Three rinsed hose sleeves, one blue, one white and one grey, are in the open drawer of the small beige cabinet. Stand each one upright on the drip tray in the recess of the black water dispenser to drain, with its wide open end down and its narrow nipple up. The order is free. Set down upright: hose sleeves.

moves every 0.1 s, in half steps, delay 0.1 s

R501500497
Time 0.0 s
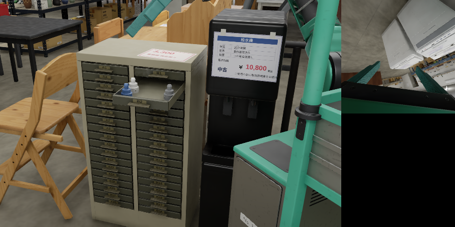C524 R484537458443559443540459418128e603500558

hold
R500500496503498501500
R499504491505496501500
R496510486505494501500
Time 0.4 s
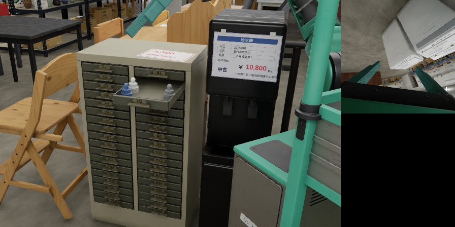C524 R484538458443560443541460418128e602500558

R492516482508492502500e484500496
R489522478512490505500e480492491
R489524474515488505500e477488486
R487530475516486504500e472488484
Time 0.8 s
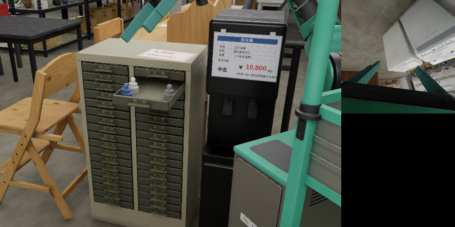C524 R482543454446563444548469418128e598495554

R486532469519482505500e468484477
R486536469520480507500e468480473
R485538467524478509500e466476467
R484540470527476510500e465474460
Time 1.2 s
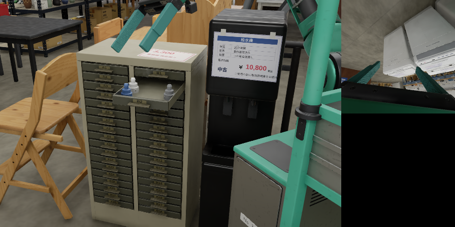C524 R479549448450568446559481421128e593490548

R482540469528474511500e465470453
R483540471528474511500e469470451
R482538474531472514500e470470446
R481534476533468516500e471468440
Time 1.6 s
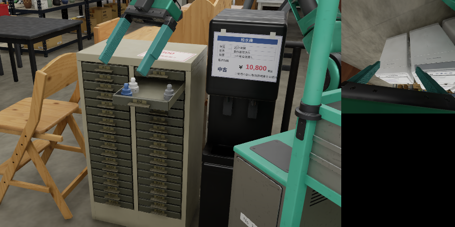C524 R475558442454575452574502433128e586481535

R481530479534466517500e477466434
R480524482535466519500e481466430
R480518486537466520500e487466427
R480512493538464521500e493468425
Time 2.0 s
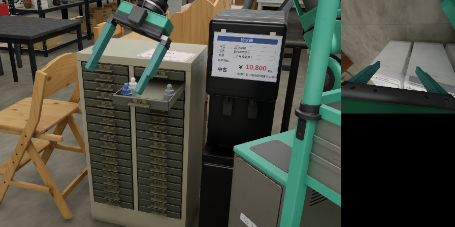C524 R470565439455580460586527457128e582472518

R479506501540460520500e497470425
R480504514543460521500e504472425
R483504531543462521500e510478434
R492508549542464517500e509482446
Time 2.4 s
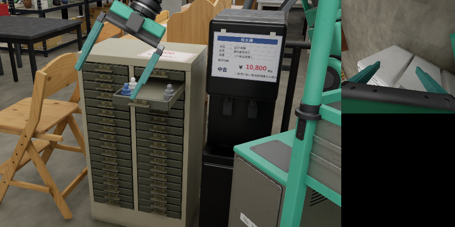C524 R465567442452584473587549499128e585462494

R498512567542466512500e509488457
R505516579537470508500e507492468
R509516590538470505500e506494475
R516514593537472504500e506496483
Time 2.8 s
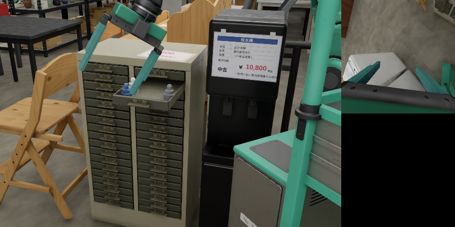C524 R465570456451586485580551530128e588459485

R520508593534474503500e507496484
R522500592532476502500e509496488
R525494590532476502500e508498490
R529490588531476500500e509498492
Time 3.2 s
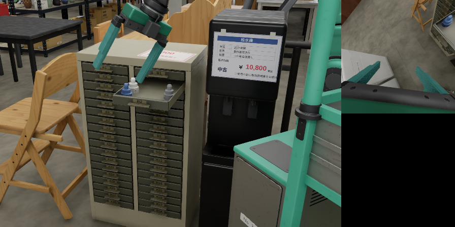C524 R469571476451587496570542557128e594457478

R529486585529478501500e510498494
R533484583528480500500e510498497
R536482576525480499500e509498499
R538482575522480498500e508498502
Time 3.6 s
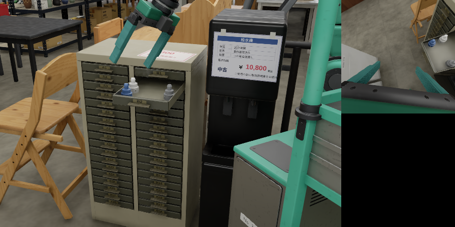C524 R476569494450586506559529575128e600455473

R540482572521482499500
R539482565521484499500
R537482559518486499500
R536484553515486498500
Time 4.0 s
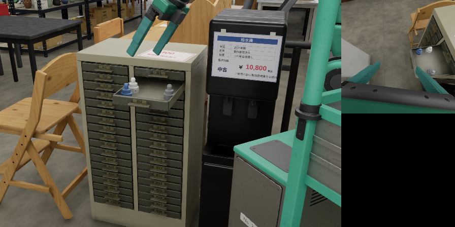C524 R484565509449585512548517586128e607454471

R536484549513486499500
R533486541513488499500
R531486537512490500500
R527488530509490499500
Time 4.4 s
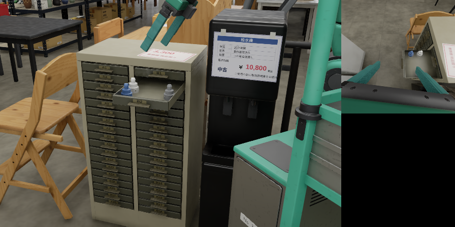C524 R491562519448584515539507592128e613454469

R526490529509492499500e492500521
R522492522509494499500e491500524
R520492518507494500500
R517492518506494499500
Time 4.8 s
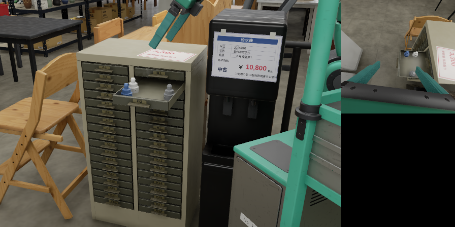C524 R496561525448584517534502594128e617454469

R512494512
R507496503
hold
R501498497
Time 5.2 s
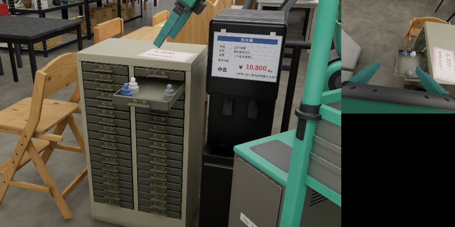C524 R498560528448584517532500595128e619454470

hold
hold
hold
hold
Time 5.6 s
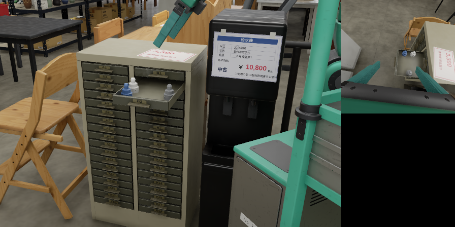C524 R498560528448584517532500595128e618454470

hold
R501496495
hold
hold
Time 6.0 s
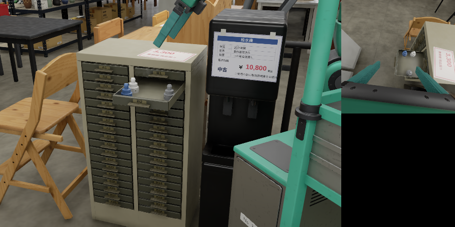C524 R498560527448584517532500595128e619454469

hold
R503518510500500500491
R505540525500500500475
R506566541
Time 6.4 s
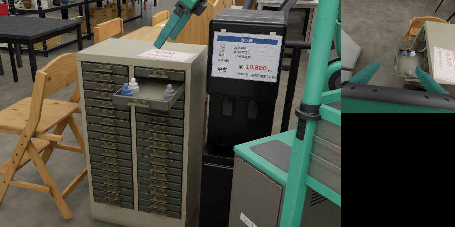C524 R499563529448584517532500595128e618454470

R508582549501498502460
R508590556501500502460
R509590555500500500469
R508586553e385528561
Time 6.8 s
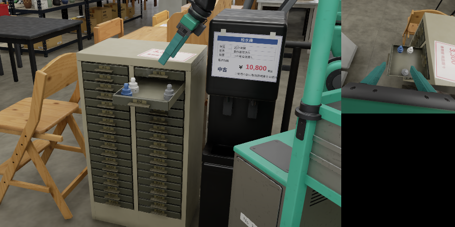C524 R500580540448583517532500595088e605455476

R510582552500500500474
R506564538
R507548531501502502493
R503526517
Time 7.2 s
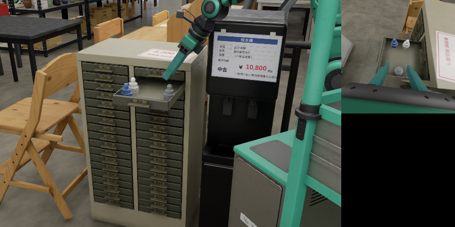C524 R501597550448584517531501595060e588459486

R502514508
R501502502
hold
hold
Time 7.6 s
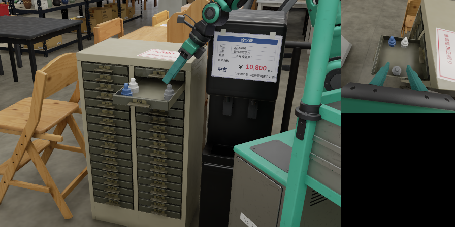C524 R502600553447583517532500595060e584461489

R499518498502498499500
R498540497
R498554497499498498500
R499554498500498500500
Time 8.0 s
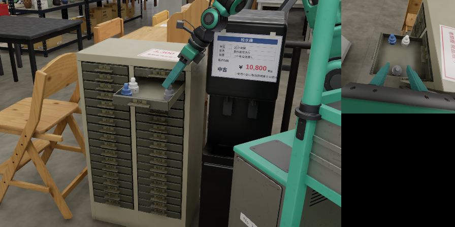C524 R501606552448583517531500595060e580463491

R498552501500498500500
R499540498500498500500
R499520498
hold
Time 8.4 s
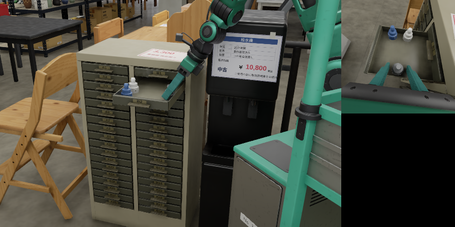C524 R501616553448584516529500596060e572468497

hold
R502496499500500500460
R502498499500500500460
R502498499501500502460
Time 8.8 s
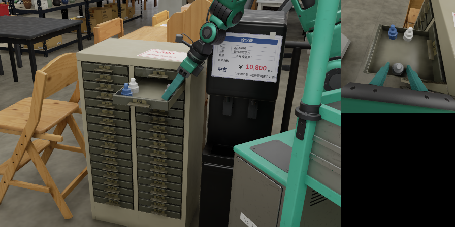C524 R501616553448584516529500596060e571468498

hold
R501496497500500500460
hold
hold
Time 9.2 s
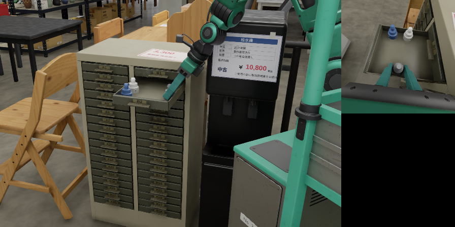C524 R501616553447583516529500596041e571468498

hold
hold
hold
hold
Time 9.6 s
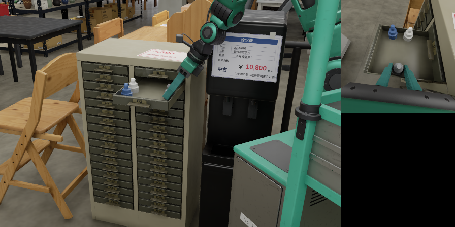C524 R501616553447584516529500596041e571468498

hold
hold
R499476498
R497452499
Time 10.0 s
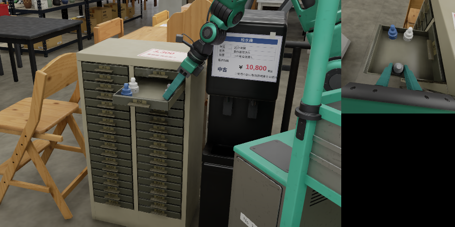C524 R501616553447584516529500596041e571468498

R497432499
R497426499
R499436498
R499456498
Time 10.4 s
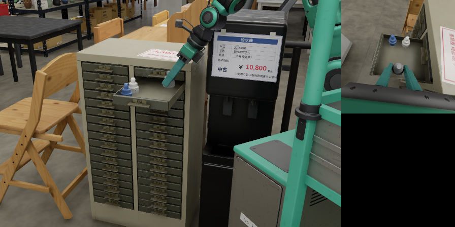C524 R500602553447583516529500596041e580463492

R497476499
hold
hold
hold
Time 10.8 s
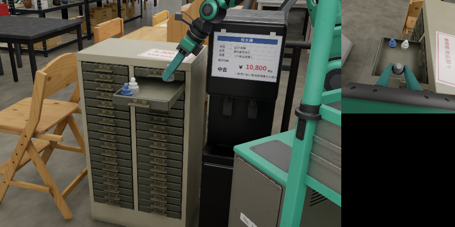C524 R500598553447584516529500596041e584461489

R518500492500508500500
R537502485499516498500
R555506479498526497500
R564514478497534495500
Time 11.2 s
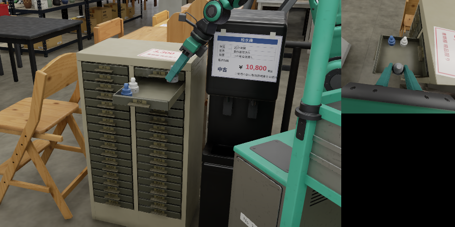C524 R507599551450584521539501592041e588459486

R567524479497538495500
R562534484498536492500
R555542491497536490500
R550548494495536491500
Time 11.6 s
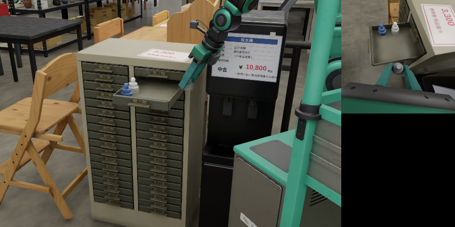C524 R520606548461587531563501578041e590458483

R545558497495536491500e418528519
R541562499494536490500
R539564500494536490500
R543566502495538491500
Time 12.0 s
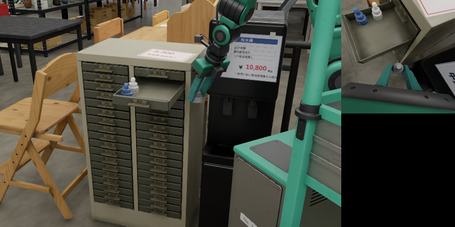C524 R528618548474590535579499561041e580461483

R544568504497538490500
R546566503497536490500
R549566504496536493500
R553568508499538494500
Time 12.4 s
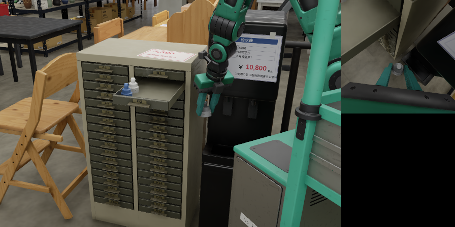C524 R537633549490593537593496537041e564469487

R558566512500538496500
R562566514501536495500e413576542
R569566517502536496500e415584546
R572566520505536497500e420590552
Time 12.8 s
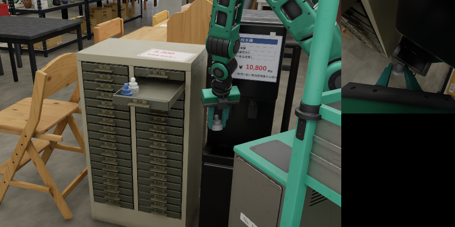C524 R550648552503593537599492510041e548481493

R580566525508538498500
R582566528509536499500
R586568531511536498500
R583564530512534500500
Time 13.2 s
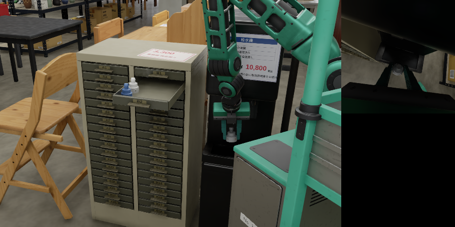C524 R569665559517590540597491479041e531503506

R578560530515530502500
R574554530518526503500
R562544526518520503500
R543530518515514502500
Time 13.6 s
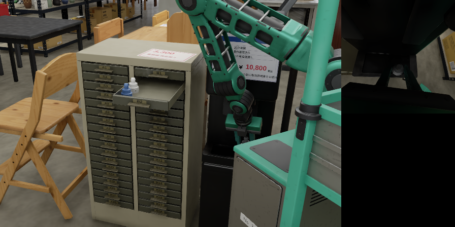C524 R583676564523586545592496461041e524520514

R528516511510508501500
R512508505505504501500
R505502501
hold
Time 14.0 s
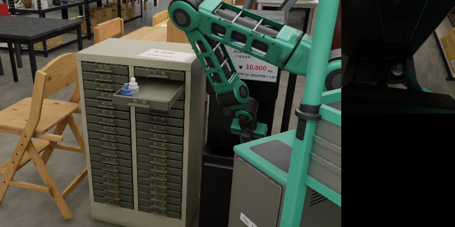C524 R588679567525583549590500456041e520532516

hold
hold
R502510503e497526511
R505522509
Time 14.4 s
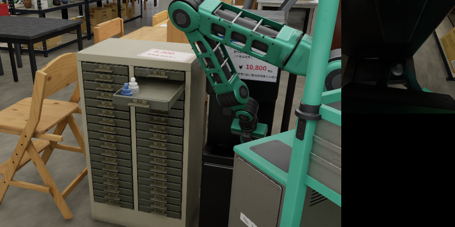C524 R588680567525583549590500456041e520533516

R507526508
R504522502
R502512499
hold
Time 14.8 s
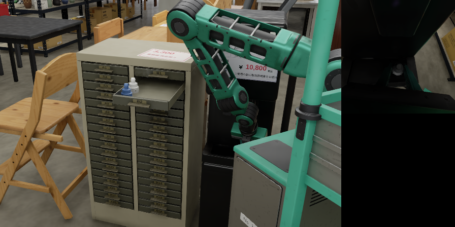C524 R589685569525583549590500456041e518539518

R502498499
hold
hold
hold
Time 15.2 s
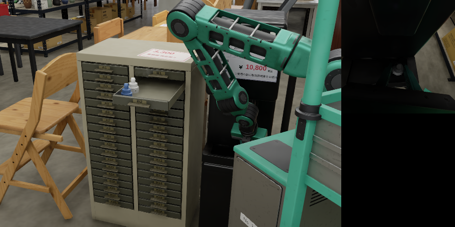C524 R589685569525583549590500456041e518540518

R501498497500500500510
R501498497500500500507
hold
hold
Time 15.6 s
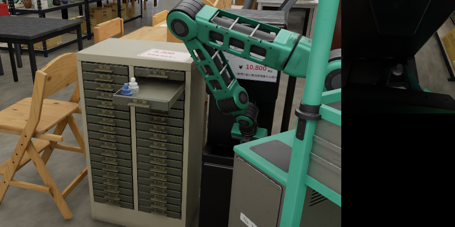C524 R589685569525583549590500456045e518539518

hold
hold
hold
hold
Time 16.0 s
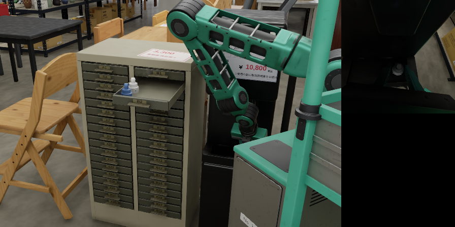C524 R589685569525583549590500456048e518539518

R493488484493500504500
R482472466486500508500
R463452454482496508500
R446438448478492506503
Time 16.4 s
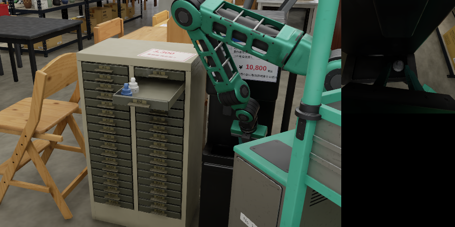C524 R587681564521587544590500456048e522532520

R432430464485486502500
R423426483495480496505
R418428495499476491500
R416426496501476490500
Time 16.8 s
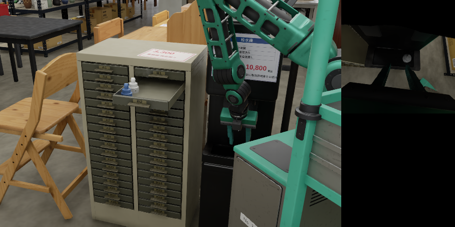C524 R572667558517591539594496467053e531507511

R415424497504474491500
R416424496505474492503
R420422494503472493500e527452444
R421418489502470496500
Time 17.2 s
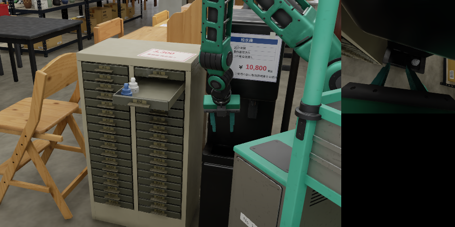C524 R554651558515589543599491486056e537491495

R424416482504466500500
R429414479505464501500
R435416473505464504500
R438416470504464507500
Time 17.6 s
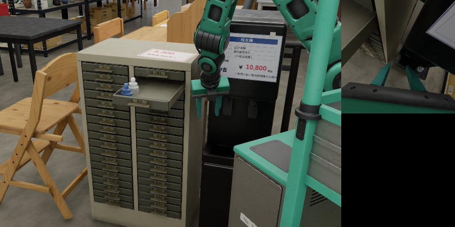C524 R538633554503588548599490511056e550477482

R446418467502464508500
R450418467503464510500
R450420467503464510500
R446424467503464510500
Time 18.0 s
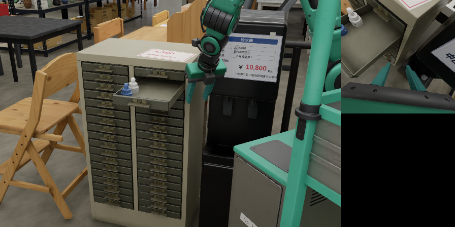C524 R526616548485586549593496537056e569465476

R438432474502462508500
R431444483502462508500
R420458494501462506500
R413472503500464504500
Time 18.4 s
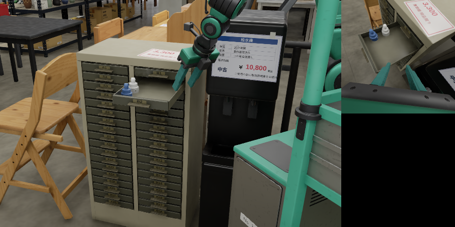C524 R513603543467584543579499561056e585459475

R401484514502464503500
R397494519502462503500
R392500522501460502500e412538543
R395498523499462503500e411544546
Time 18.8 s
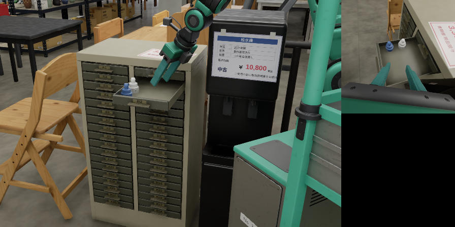C524 R491600547456583534560500580056e579461479

R397498522500464504500
R406498521502466503500
R423498515502472503500
R444500512499480503500
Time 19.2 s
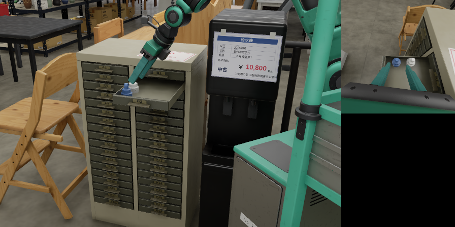C524 R470600552447582522537499593056e566468486

R468498505499488503500
R484498500501494502500
R495498499
hold
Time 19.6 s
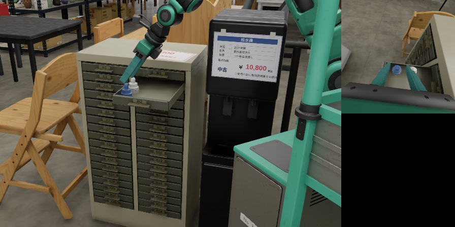C524 R464600553445582518530500595056e561471490

R501498497500500500500
hold
R501500497
R499516498500498500500
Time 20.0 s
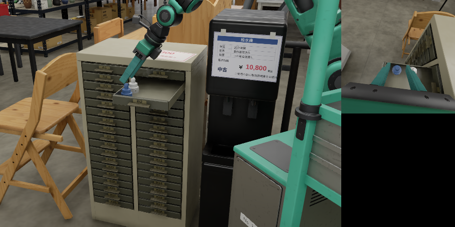C524 R463600553445582517530500596056e561471490

R497536499
R496550500500498500500
R495554499
R497548499500498500500
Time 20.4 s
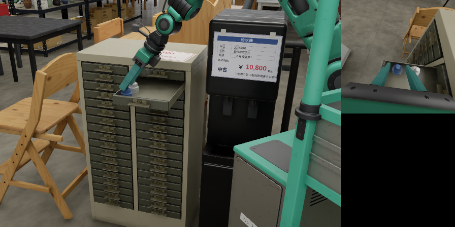C524 R463609553445582516528500596056e557474492

R499536498
R500520500500498500500
hold
hold
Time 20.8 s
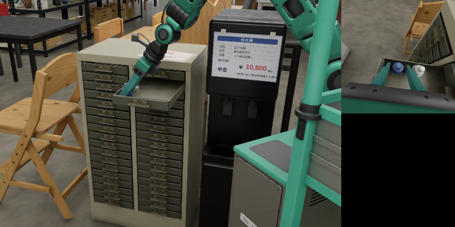C524 R462616554445582516527500596056e552479495

R501496497501500502460
R501498497501500502460
R501498497500500500460
R501498497500500500460
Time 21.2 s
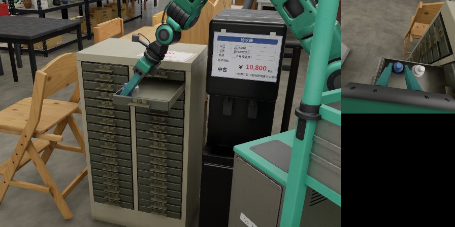C524 R462616554444582516527500596041e552479495

hold
hold
hold
hold
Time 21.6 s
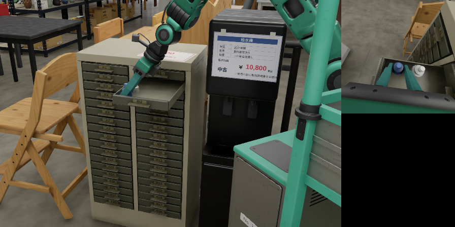C524 R462616554444582516527500596041e552479495

hold
R502476499
R503452498
R505430497
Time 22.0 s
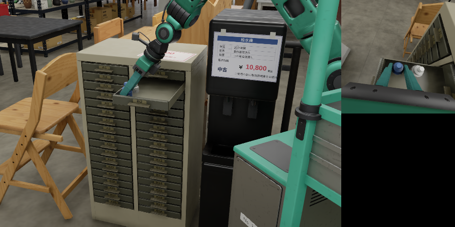C524 R462613554444581516527500596041e553478495

R505426497
R503434498
R502454499
R501476497
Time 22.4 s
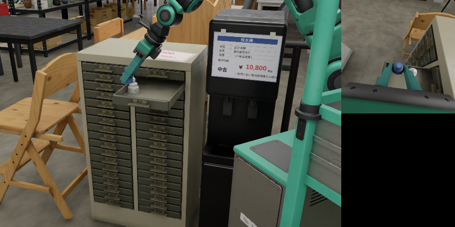C524 R463599553444582516527500596041e561471492

hold
hold
R502498499
hold
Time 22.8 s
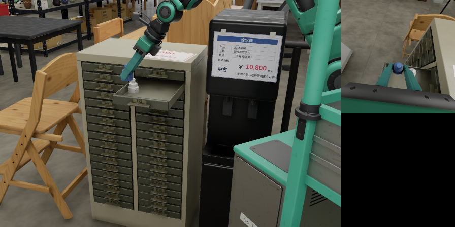C524 R463598553444582516527500596041e563470491

hold
hold
hold
hold
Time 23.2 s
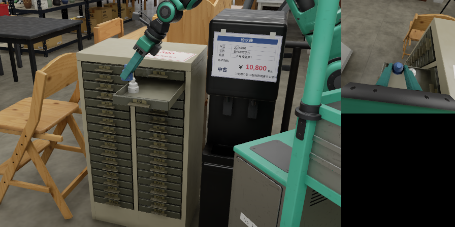C524 R463598553444582516527500596041e563470491

R524496493500508500500e487508501
R551496484499518498500
R580492474499528498500
R597494471501534497500
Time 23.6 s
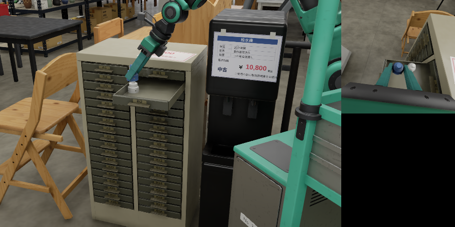C524 R470597551446582520535500594041e565468488

R606494467501536497500
R608496466501538497500
R611498467499540498500
R607504469498540497500
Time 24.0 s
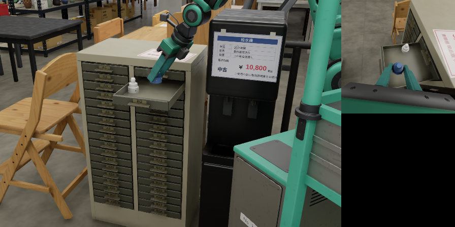C524 R493597545454582533559500581041e580461479

R601520477497540495500
R591538485496538493500
R581562496495538491500
R570578505495538491500
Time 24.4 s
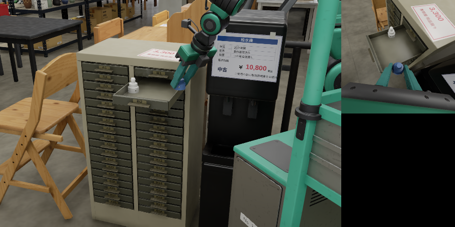C524 R513603541467584542579500561041e588458475

R564590511493538492500
R561594513491536493500e376554527
R561596517491534493500e375564532
R563594520493534492500
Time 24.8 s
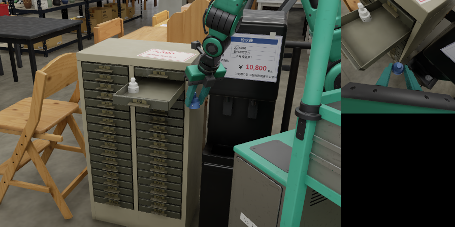C524 R527623544484588544593499537041e570464477

R564586522494532494500
R566586526495532496500
R571584533499532498500
R572580534500530500500
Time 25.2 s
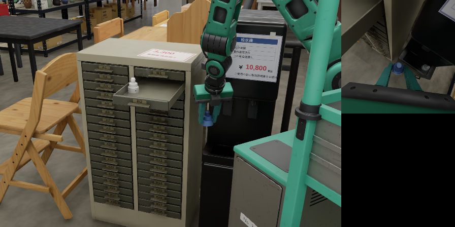C524 R540642550497590543599496514041e550477484

R574576538500528500500
R576574541500526500500
R573572540503524501500
R574572542507522500500e443610576
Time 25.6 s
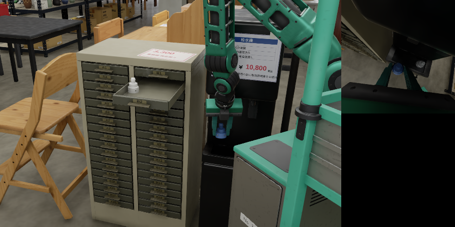C524 R556659558506590543600496494041e536494498

R567568542513516502500e439624562
R561568543517512501500
R547556535520506502500
R531538526517500501500
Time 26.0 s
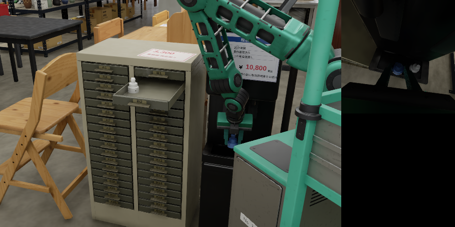C524 R570674568511586550598498482041e524517510

R518522515512498500500
R511512507509500499500
R505502501
hold
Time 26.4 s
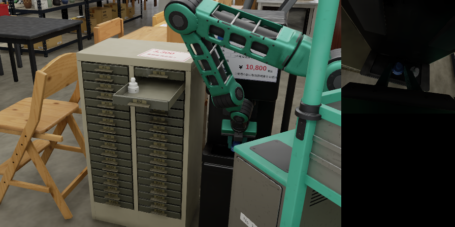C524 R573679571510582557598500482041e517533510

hold
hold
R500512504
R502524508
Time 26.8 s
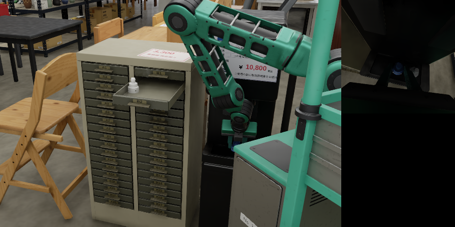C524 R574679571510582557598500482041e516534509

R502528508
R501520502
R502512499
hold
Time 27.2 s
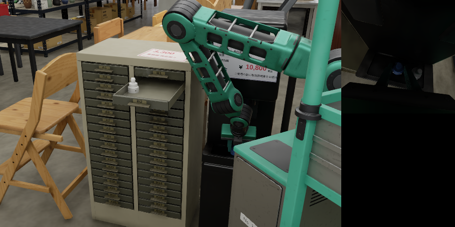C524 R574685573510582557598500482041e515540511

hold
hold
R500498500500500500510
R500498500500500500507
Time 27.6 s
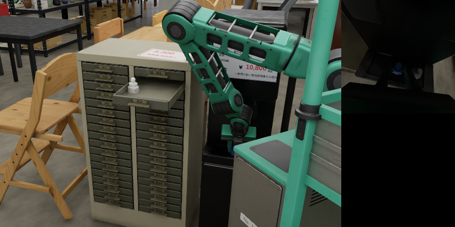C524 R574685573510582557598500482041e515540511

hold
hold
hold
hold
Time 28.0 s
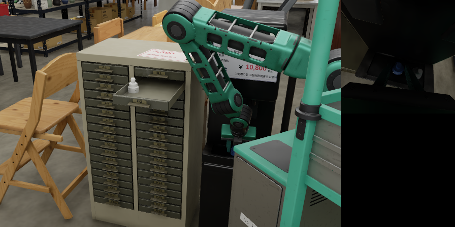C524 R574685573510582557598500482048e515540511

hold
hold
R499482482492500502500
R494460466485500502500
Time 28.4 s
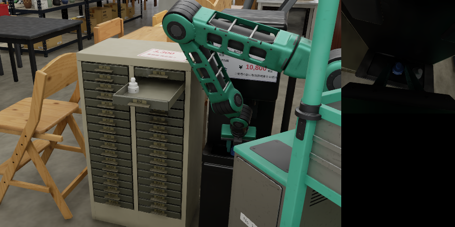C524 R574685572510582556598500482048e515540511

R480438458482496501500
R464424451481492500505
R446420460487486498500
R430418472495480496508
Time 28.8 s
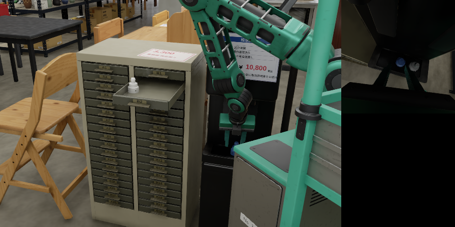C524 R568671564508588546599498486051e525517513

R425424479500476493500e527424435
R424422482503476493503e527432435
R423420483501476495500e536436444
R425418484502474496500
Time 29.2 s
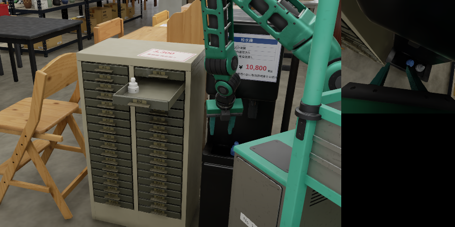C524 R552655559503588547600494504059e533496497

R428414485504472500500
R434412486507472503500
R437406488508470505500
R440402489507470508500
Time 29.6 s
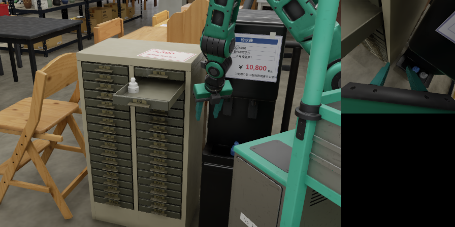C524 R537637557494587550597494524059e547480486

R444400489506470510500
R446400491507468512500
R439404495507466512500
R430414500504464511500
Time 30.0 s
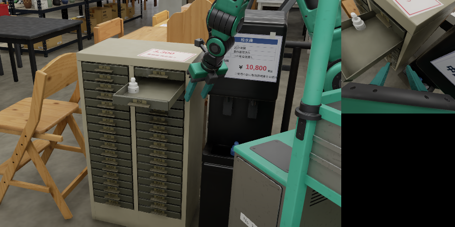C524 R525616555476583550589499545059e568466480

R417432510503464510500
R408450517503462505500
R400470524501464502500
R396482529500464500500e432534543
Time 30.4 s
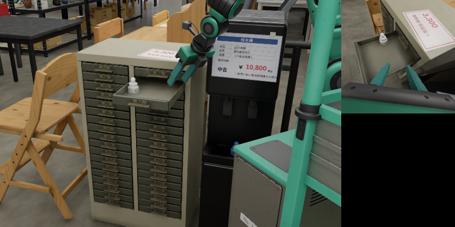C524 R507603558459581543574501568059e580461481

R395490530500464500500
R395490530500464500500
R402490530500468500500
R411492527500470500500
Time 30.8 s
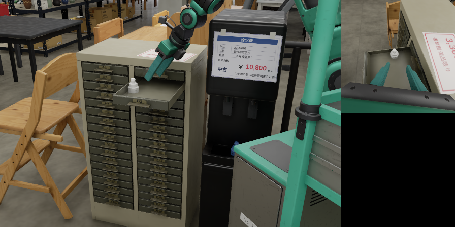C524 R484601565451581531554500584059e570466488

R429492521500476500500
R446494516500482500500
R465494507500488500500
R483498503
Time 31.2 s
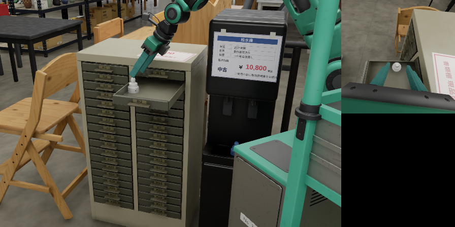C524 R470600570447582522539500592059e561473496

R494498501501498502500
hold
R501496497
hold
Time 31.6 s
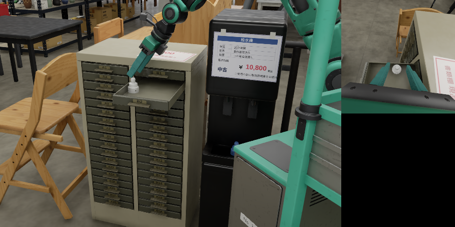C524 R469600570447582522538500592059e561473496

hold
hold
R501518497
R499538498500498500500
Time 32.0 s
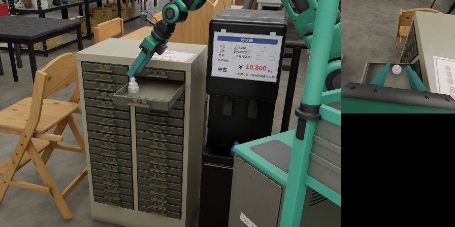C524 R469600570446581522538500592059e561473496

R496552500
R496552500500498500500
R496548498500498500500
R497536499501498502500
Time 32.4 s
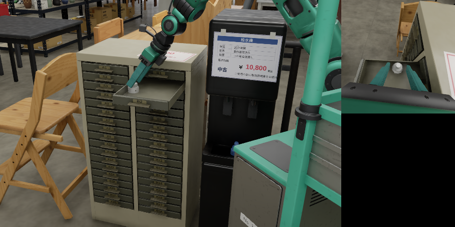C524 R468612570446582521537500593059e555478500

R499520498
hold
hold
R502498499500500500460
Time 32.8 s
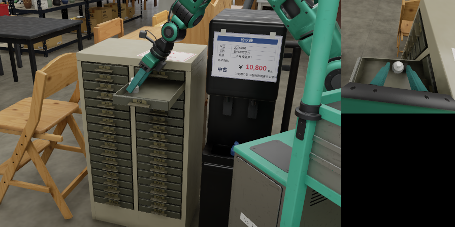C524 R468616570446581521536500593059e552480502

R502498499500500500460
R502498499500500500460
hold
R501496497500500500460
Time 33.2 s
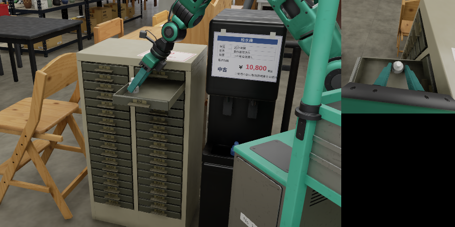C524 R468616570446581521536500593040e552480502

R501496497500500500490
R501498497500500500490
R501498497500500500490
hold
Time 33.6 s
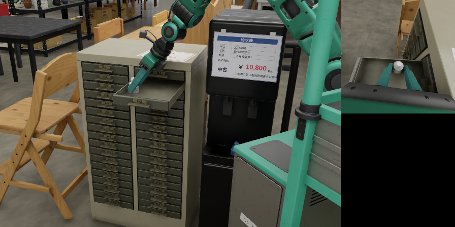C524 R468616570446581521536500593040e552480502

hold
hold
hold
hold
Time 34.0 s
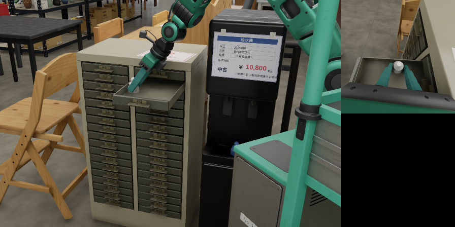C524 R468616570446581521536500593040e552480502

hold
hold
hold
R502476499
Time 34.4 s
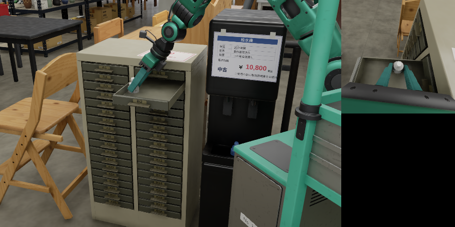C524 R468616570446581521536500593040e552480502

R503452498e502498499
R505430497
R503426498
R503432498
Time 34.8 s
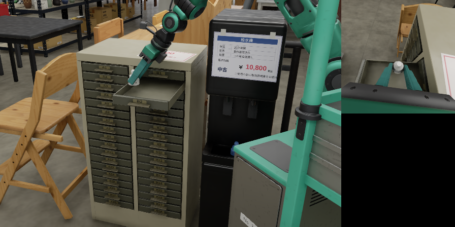C524 R468603570446581521536500593040e559475498

R502456496
R501478497
hold
hold
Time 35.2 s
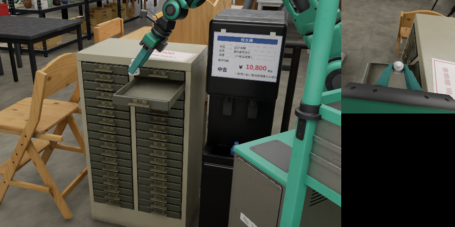C524 R469597570446581521536500593040e562472496

hold
R524498490500508500500
R551500479500516500500
R579500469500524500500
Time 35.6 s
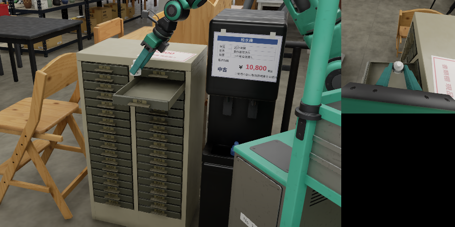C524 R472598569446581523540501592040e563472495

R597502463502530499500
R606502460502532499500
R608504459501534497500
R608504459499534498500
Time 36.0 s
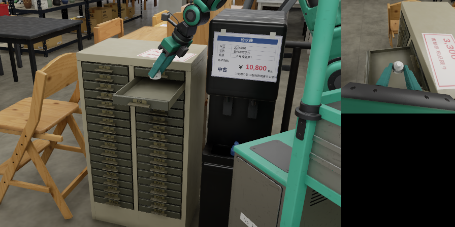C524 R492599562452581534558500581040e574464487

R610506458499536498500
R606518463498536497500
R604532464495538496500
R590550472490536494500
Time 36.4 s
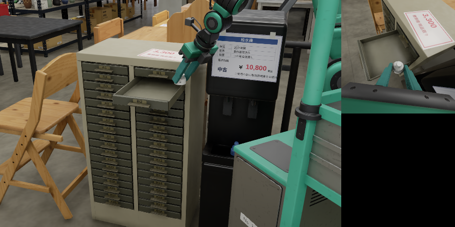C524 R518603553465582544579501561040e586459479

R578568479485536490500e429524514
R569584487482536490500e401538526
R559592490482534490500
R557596499485534490500
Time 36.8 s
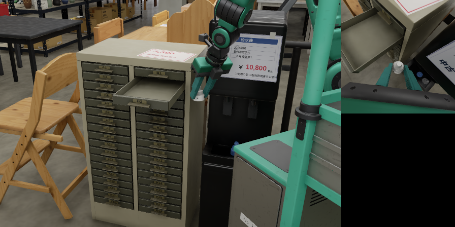C524 R531618550479588542591502541040e578462480

R555598507489534493500
R553598515496534498500
R551598523503534498500
R547598532512532497500e362620542
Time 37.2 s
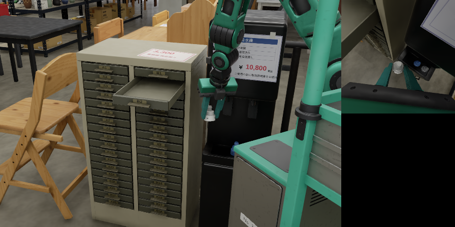C524 R544642553495591541599500513040e550479491

R544592539518532499500e364636530
R542594543522532501500e368652525
R540590548522528501500e384658525
R537588550517522501500e409654531
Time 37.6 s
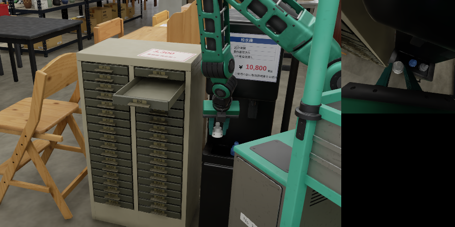C524 R552660561505586551600499493040e530498493

R530582550513516502500e436638541
R521564543509510499500
R513544534
R508526521
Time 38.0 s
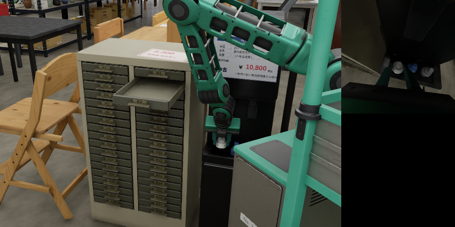C524 R558676571511582557598500482040e516525498

R504512511
R502504503
hold
hold
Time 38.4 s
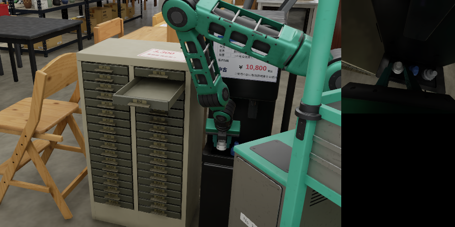C524 R559679574510581557598500482040e515530502

hold
R500510504
R502520511
R502524508
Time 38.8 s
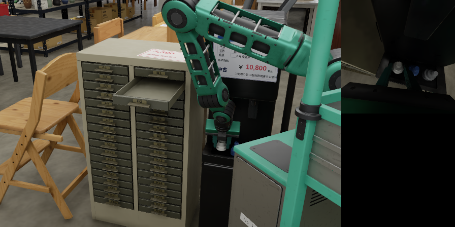C524 R559681575510581557598500482040e515531503

R502520503
R501512502
hold
R501498497
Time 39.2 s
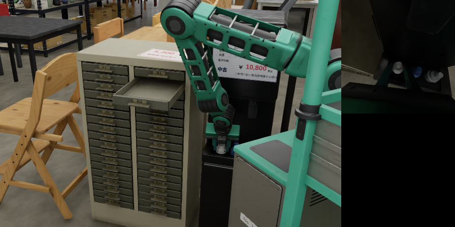C524 R559685576510581557598500482040e514536505

hold
R501498497500500500510
R501498497500500500508
hold
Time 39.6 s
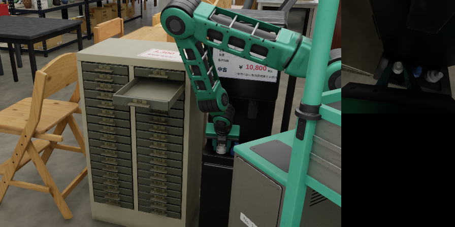C524 R559685576510582557598500482040e514536505

hold
hold
hold
hold
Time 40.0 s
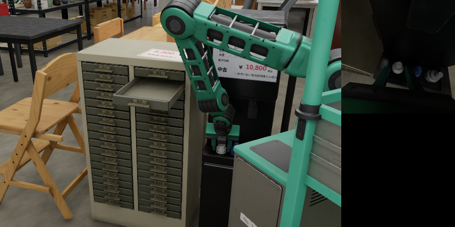C524 R559685576510582557598500482048e514536505

hold
R498478485
R496456470
R491436454498500501500
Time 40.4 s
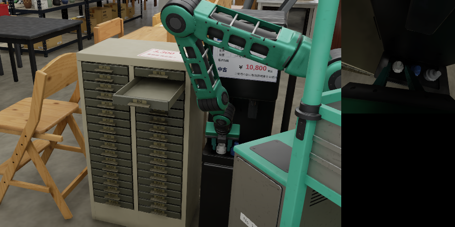C524 R559682574510582557598500482048e514534504

R490424441494502501504
R488418426485502502500
R488424417474500504509e571376498
R487434415468500505500
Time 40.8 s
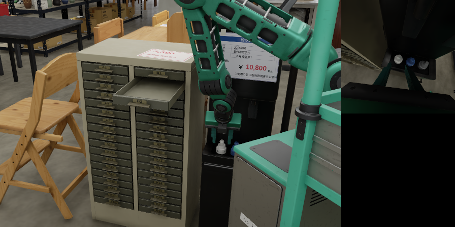C524 R556665558509587548598500482048e525506495

R485442420466500506511
R489454434471500506500
R491466454477500504500
R496478470485500502500
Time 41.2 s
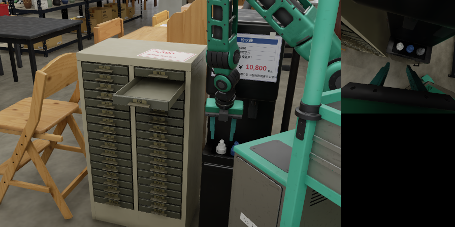C524 R553655545505595530598500482059e542487496

R497486483491500501500
R499494491
hold
hold
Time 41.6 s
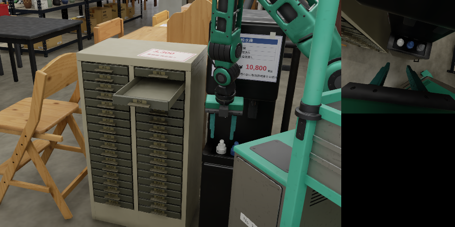C524 R553653543505596526598500482059e545484496

hold
hold
hold
hold
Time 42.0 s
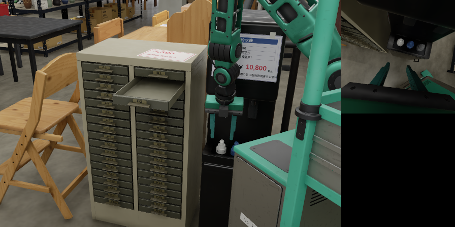C524 R553653543505596526598500482059e545484496

hold
hold
hold
hold
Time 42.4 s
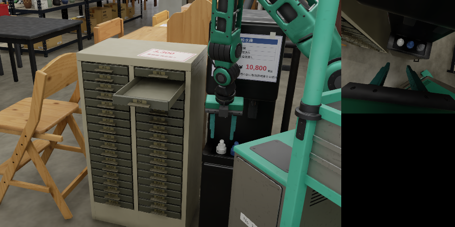C524 R553653543505596526598500482059e545485496

hold
hold
hold
hold
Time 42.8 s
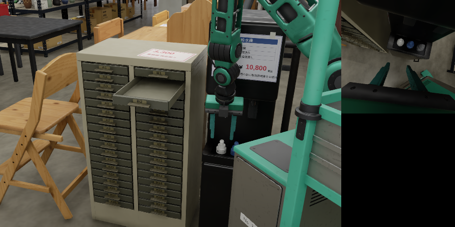C524 R553653543505596526598500482059e545485496

hold
hold
hold
hold
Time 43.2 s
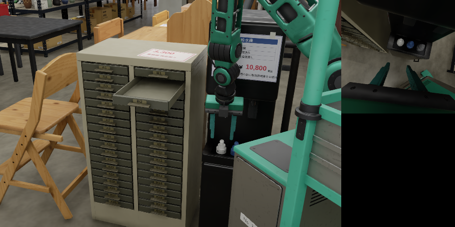C524 R553653543505596526598500482059e545485496

done
